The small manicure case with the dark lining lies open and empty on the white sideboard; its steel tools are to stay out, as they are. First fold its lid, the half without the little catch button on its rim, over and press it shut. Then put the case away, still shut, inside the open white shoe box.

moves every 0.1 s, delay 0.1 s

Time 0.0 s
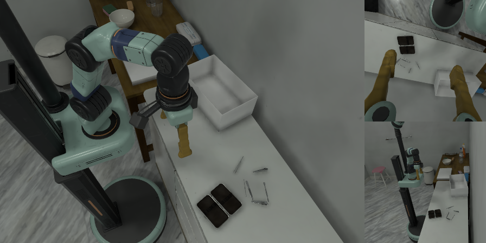C554 R496626334500600500461500592100e454582358

hold
R500503500
R500509500e500509500
R500517500e500518500
R500524500e499522500
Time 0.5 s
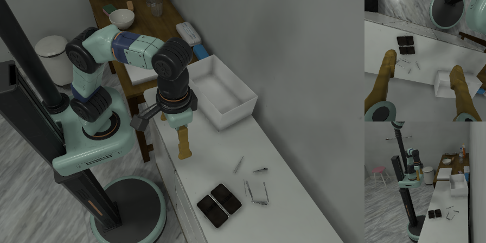C554 R497630334500600500461500592100e454586358

R500526500e498521501
R500523500e499521500
R500520500e500521500
R500515500e502521499
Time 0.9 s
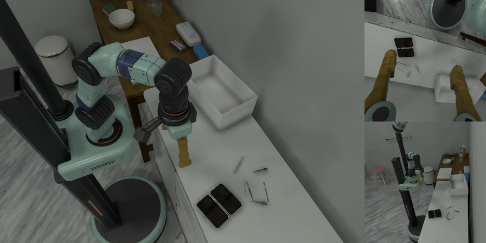C554 R497639334500600500461500592100e454593358

R500507500e502514499
hold
hold
hold
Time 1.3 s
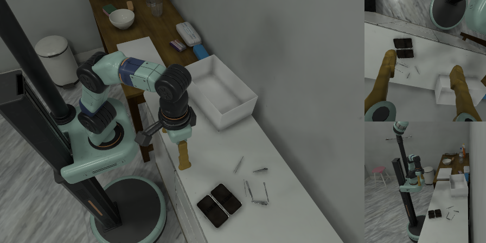C554 R496642334500600500461500592100e454599358

hold
R501511490495499505460
R501523480489498511460
R503533470482495516460
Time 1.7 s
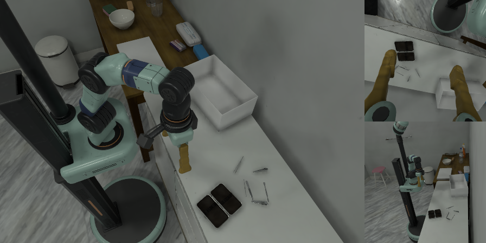C554 R497647330492599493460504591100e457600357

R505537463477492519500
R509537462474487519500
R515535465473482518460
R521532471474478516460
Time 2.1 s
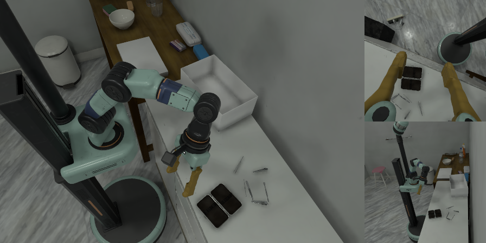C554 R499660316472588461445518581060e466604356

R526530477476475515460
R532531484479472514460
R537533491482469513475
R540536500485467512500
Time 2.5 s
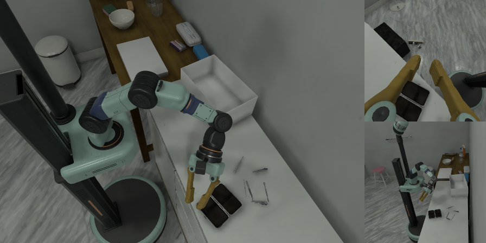C554 R511674308476563426415524548018e478614359

R542539508487466511500
R541541516490466511500
R539542523493466512500
R535541529496467512500
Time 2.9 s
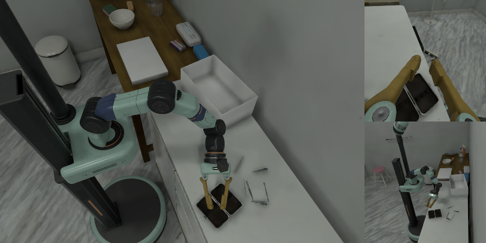C554 R528691312505546411401511500018e487626364

R530540533497468512500
R523535534499471512500
R517529533500474511500
R511521529501478510500
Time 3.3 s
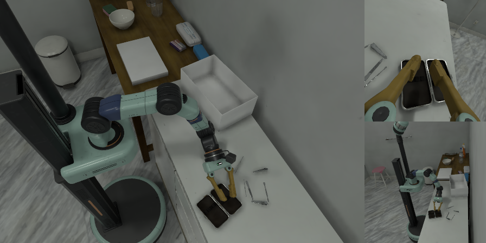C554 R539706325534546418410492458018e491636371

R506515525501482508500
R503510519501487506500
R502507513501492504500
R501503506501496502500
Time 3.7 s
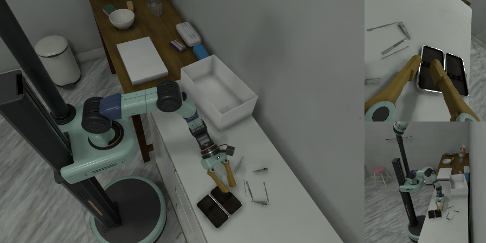C554 R541712335547551428423483438018e491637374

R501501502
hold
hold
hold
R499502500
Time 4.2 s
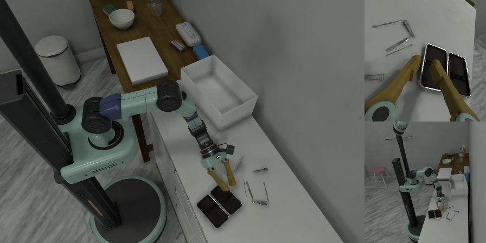C554 R542713336548552429425483436018e490637374

R499504501
R499505501
R499504501
R499504500
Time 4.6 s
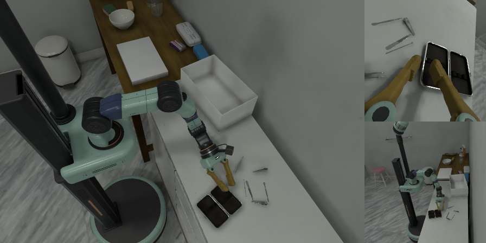C554 R541714336548552429425483437018e491638374

R500505500
R500505500
R500505500
R500505500
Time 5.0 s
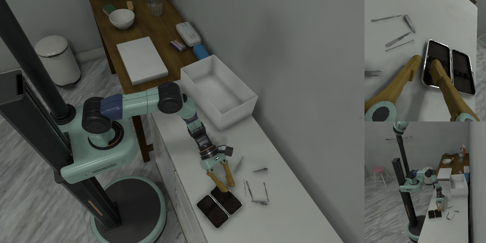C554 R541716336548552429425483437018e491640375

R500500500
hold
hold
hold
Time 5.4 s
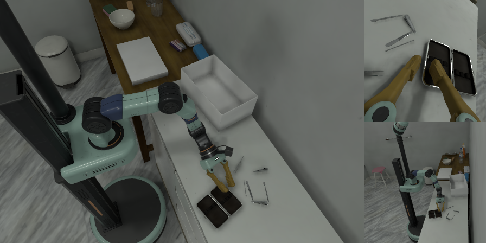C554 R541716336548552429425483437018e491640375

hold
hold
R500500500500500500482
hold
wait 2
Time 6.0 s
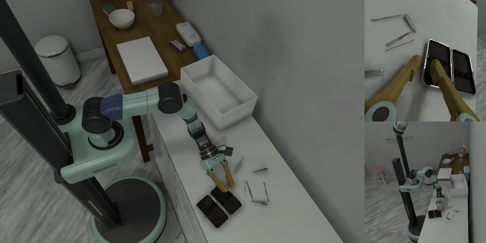C554 R541716336548552429425483436010e491640375

R500501500
hold
hold
hold
R500496499504500495500
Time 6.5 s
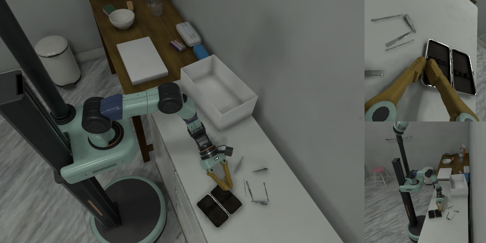C554 R541716336548552429425483436001e491640375

R500492499508500490500
R500490498511501487500
R499489498511502486500
R498489498511503486500
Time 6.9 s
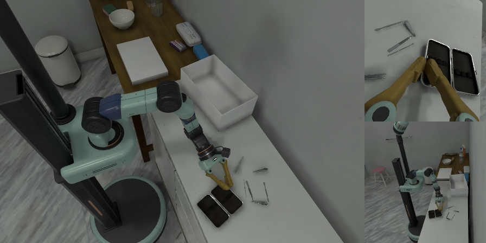C554 R541713336555552435423502436001e490634372

R499490497511504486500
R499491496511504486500
R499491495511505486500
R499491495510506485500
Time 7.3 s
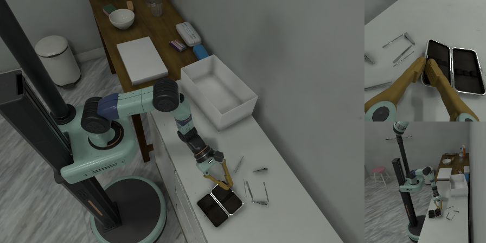C554 R541709335562551440423525442001e489631369

R498492495510506485500
R497493495509506485500
R497493495509506486500
R497494495509507485500
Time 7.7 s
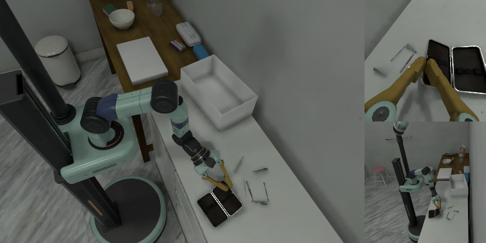C554 R540706332568545442428553455001e489629366

R497494495508507485500
R496495495507507485500
R495495495507507485500
R494495496507507484500
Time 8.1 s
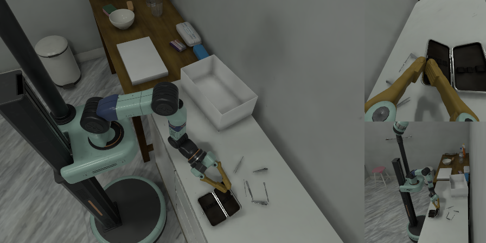C554 R538703330571536440438572470001e489632366

R494496496507506484500
R494497496506506484500
R493497496506506483500
R493498497506505483500
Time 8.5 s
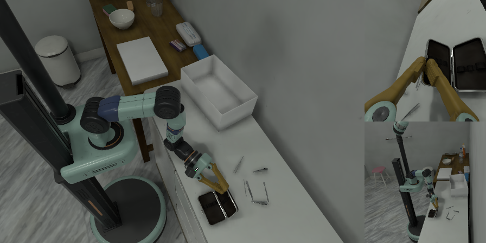C554 R536702329573527437453586482001e491635366

R492499497506504483500
R491499497505504483500
R491499497505503484500
R492500497505502485500
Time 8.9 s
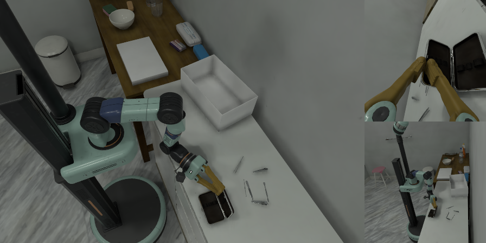C554 R532701327574512434478597493001e492644366

R493501497504502487512
R496501499502501492500
R499500500
hold
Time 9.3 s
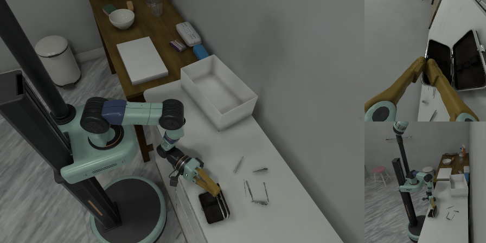C554 R530701326574503433493600498001e493649366

hold
hold
hold
hold
R500501502498500507527
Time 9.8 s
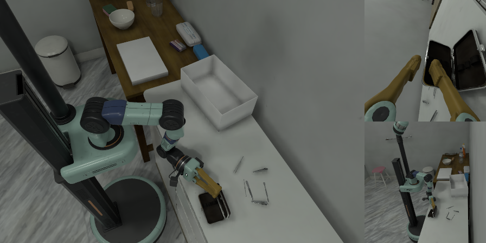C554 R530701326574503433494600498018e493649366

R501501503496499515500
R503502502495498520500
R504502500494497523500
R505502499495497524500
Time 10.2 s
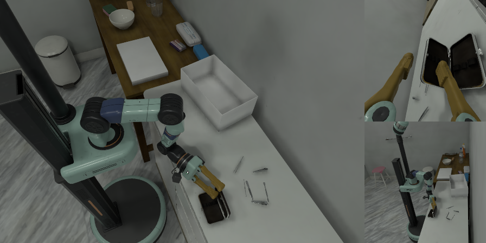C554 R530702327573516434471595492045e492643366

R506503498496496524500
R504504497496495524500
R502504496497495524500
R500503496498495524500
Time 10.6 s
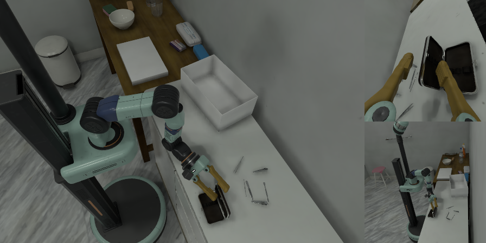C554 R532703326566540437437576482045e488629364

R497503494499495524500
R494503493500495523500
R492503493501495521500
R489502492501496518500
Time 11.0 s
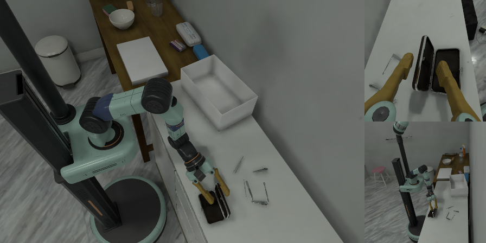C554 R531704324556558441419554477045e485622361

R488501492501497517500
R487502492501498517500
R487503492502498516500
R487504492502498516500
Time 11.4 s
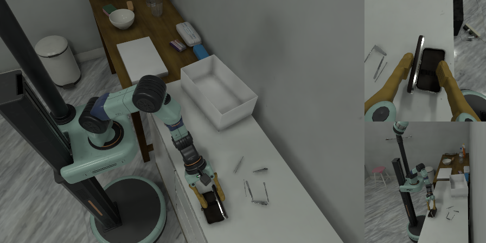C554 R525705320542572444409532474045e481617358

R487505492501499516500
R488506493500499514500
R489507494500499513500
R490508496500499511500
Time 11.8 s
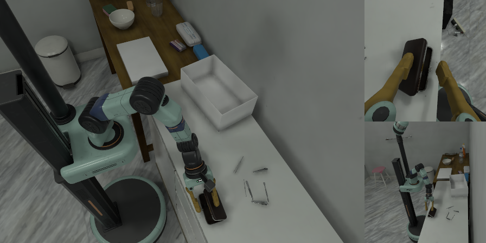C554 R520707317526580446405513472045e479616356

R492508497499500509500
R493508498499500507500
R495508499499500504500
R497507499499500502500
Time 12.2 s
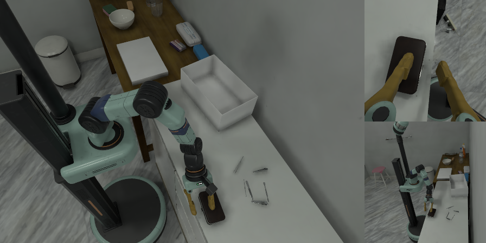C554 R517711316517582446404501472045e482619355

R499505499
R500503500
hold
hold
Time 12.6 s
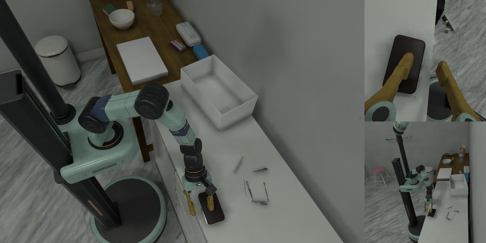C554 R517712316516582445404500472045e482620355

R500496500501500501540
R501491499501500501540
R507491497500500500540
R513494494499500500540
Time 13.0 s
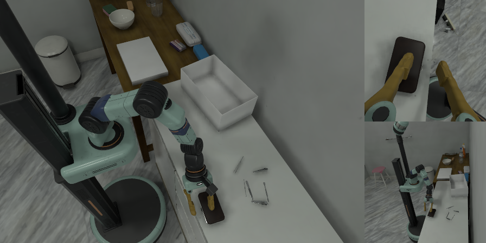C554 R517710316516583446404500472045e481619355

R516497493500500500540
R517500493500500500531
R517502493
R515505494
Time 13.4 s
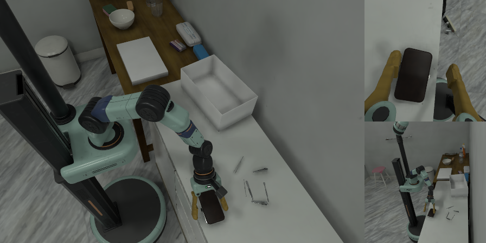C554 R524709313515582445404500472086e483621354

R510511496
R504516498
R501516499
R500513500
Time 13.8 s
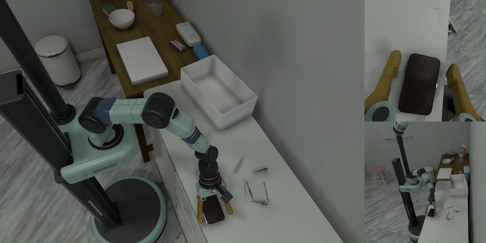C554 R527715311516582445404500472086e486628353

R500508501
hold
R500500500500499500500
hold
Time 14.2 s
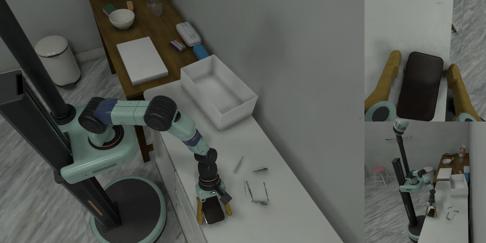C554 R527717312516582445404500472086e487630353

hold
R500500500500500500468
hold
hold
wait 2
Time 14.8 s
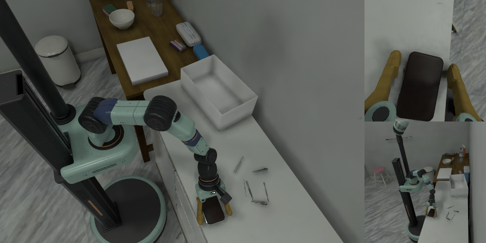C554 R527717311516582445404500471083e487629353

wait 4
R500500500500500500490
hold
hold
hold
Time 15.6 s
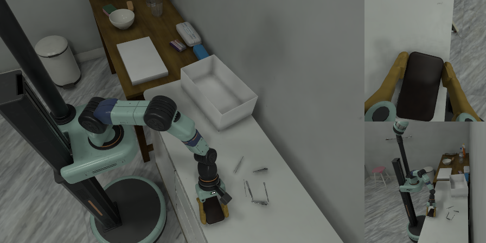C554 R527717311516582446404500471061e487629353

hold
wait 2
R500489501
R501476504
R503467515500499500500
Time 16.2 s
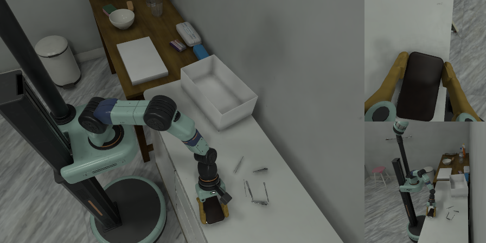C554 R527716312516582445404500471061e486628353

R506465528500497500500
R510469540500494500500
R512475547500490501500
R514479549500485501500
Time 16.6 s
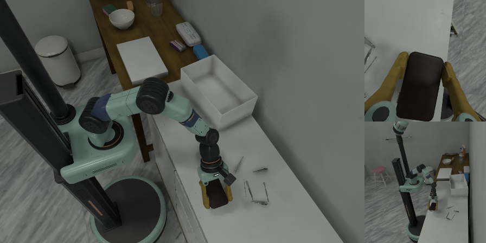C554 R530702322520582446406500467061e482618360

R515481549501482500500
R514483546501481500500
R513485543501480500500
R512486540501480500500
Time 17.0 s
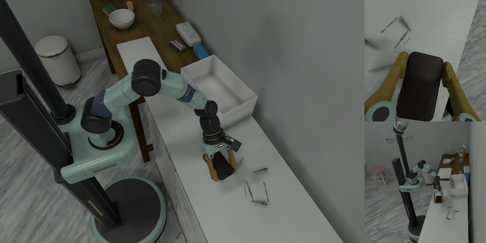C554 R536693343531582452416500445061e478613369

R512486539501480500500
R511486538501480501500
R511487537501480500500
R510487537501480500500
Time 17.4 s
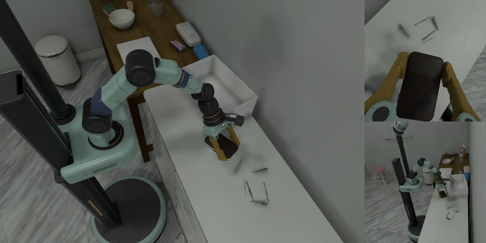C554 R541687359543582463435499424061e474609373

R509488537500480500500
R510489537500480500500
R509490537501480500500
R509492538501480500500
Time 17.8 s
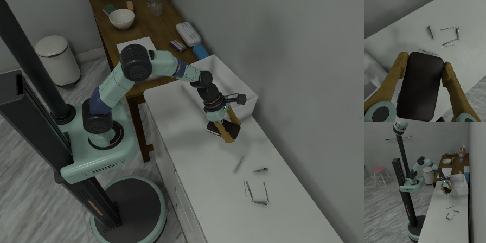C554 R545682375552582476460499408061e471608376

R509493539501479500500
R508496540501479500500
R508497542501480500500
R508499544501480500500
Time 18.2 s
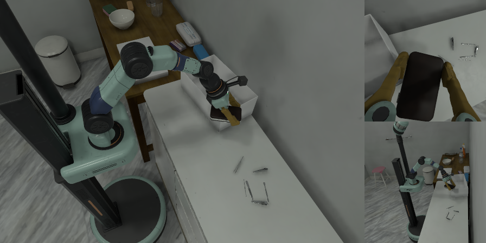C554 R548679391556582493488499401061e472609379

R508500547501480500500
R508500551501481499500
R508500553501482499500
R508503550501485500500
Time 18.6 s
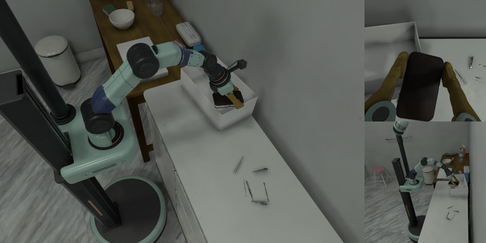C554 R552678413556582510519499402061e476616387

R508507544501489500500
R506514534
R504518524501497499500
R502512513
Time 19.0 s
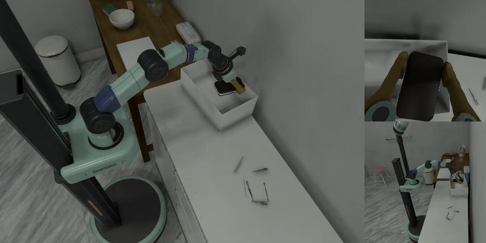C554 R555682429554583517530500405061e480626392

hold
R500500500
hold
R500502500
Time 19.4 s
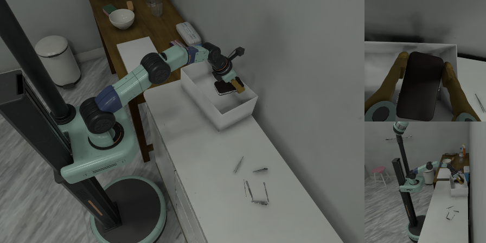C554 R555685432554582518532500405061e481629394

R501509502
R501518503
R500522502
R500523501
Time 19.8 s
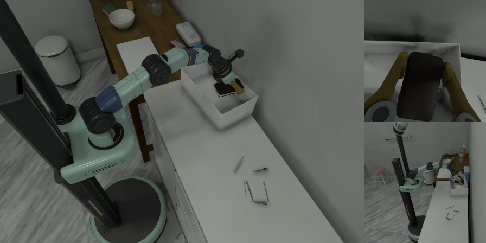C554 R555689433554582518532500405061e481632395

R500522500
R499523500
R499523500
R500523500
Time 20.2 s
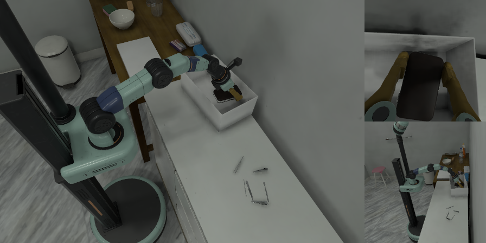C554 R555699433554582518532500405061e482636396

R500523500
R500523500
R500521500
R500520499
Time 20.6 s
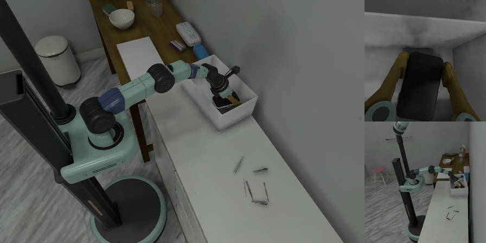C554 R555709433554582518532500405061e483642396

R500516500
R499512500
R499507500
hold
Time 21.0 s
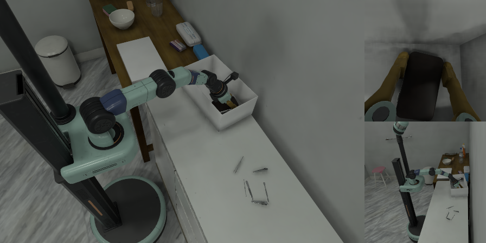C554 R555716433554582518532500405061e484648397

hold
hold
R500501499500500501517
hold
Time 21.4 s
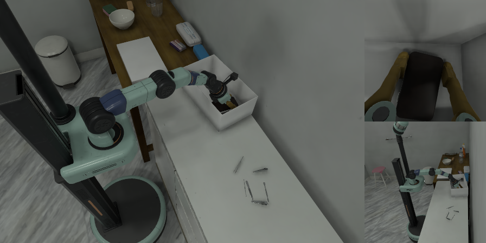C554 R555716433554582518532500405061e484648397

hold
R500501500500500500500
hold
R500500500
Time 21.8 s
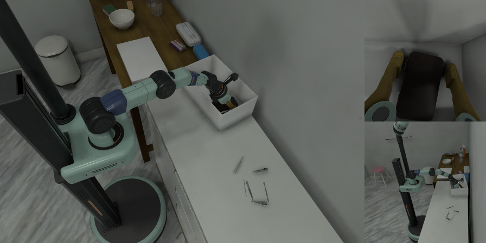C554 R555717433554582518532500405078e484649397

R500494500
R500482500
R500470500
R500461499
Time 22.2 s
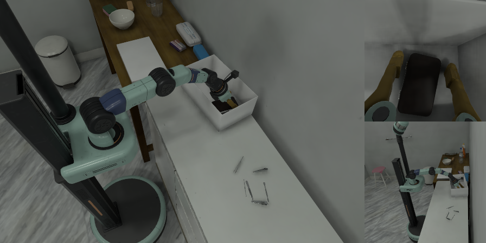C554 R555712433554582518532500405078e484646397

R500456499
R500455500
R500458500
R500463500
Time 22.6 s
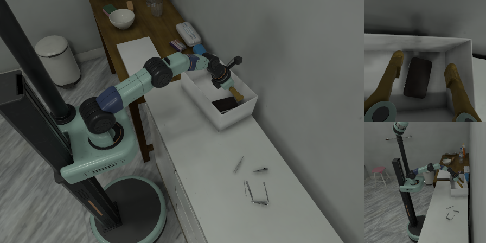C554 R555693433554582518532500405078e482634395

R501469500
R500473500
R500481500
R500491500
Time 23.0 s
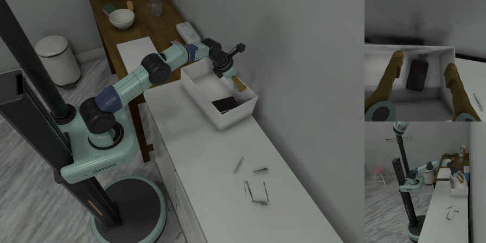C554 R555679433554582518532500405078e481630394

hold
hold
hold
hold
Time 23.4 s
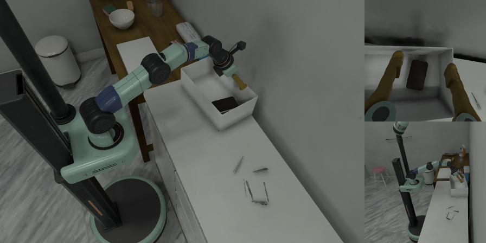C554 R555679433554582518532500405078e481630395

hold
hold
hold
hold
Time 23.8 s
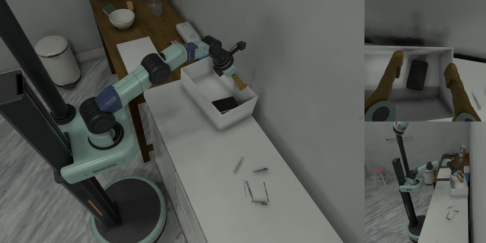C554 R555679433554582518532500405078e481630395

hold
hold
hold
hold
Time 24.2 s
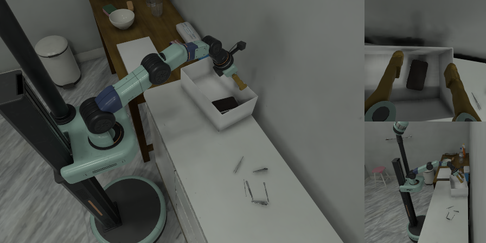C554 R555679433554582518532500405078e481630395

done
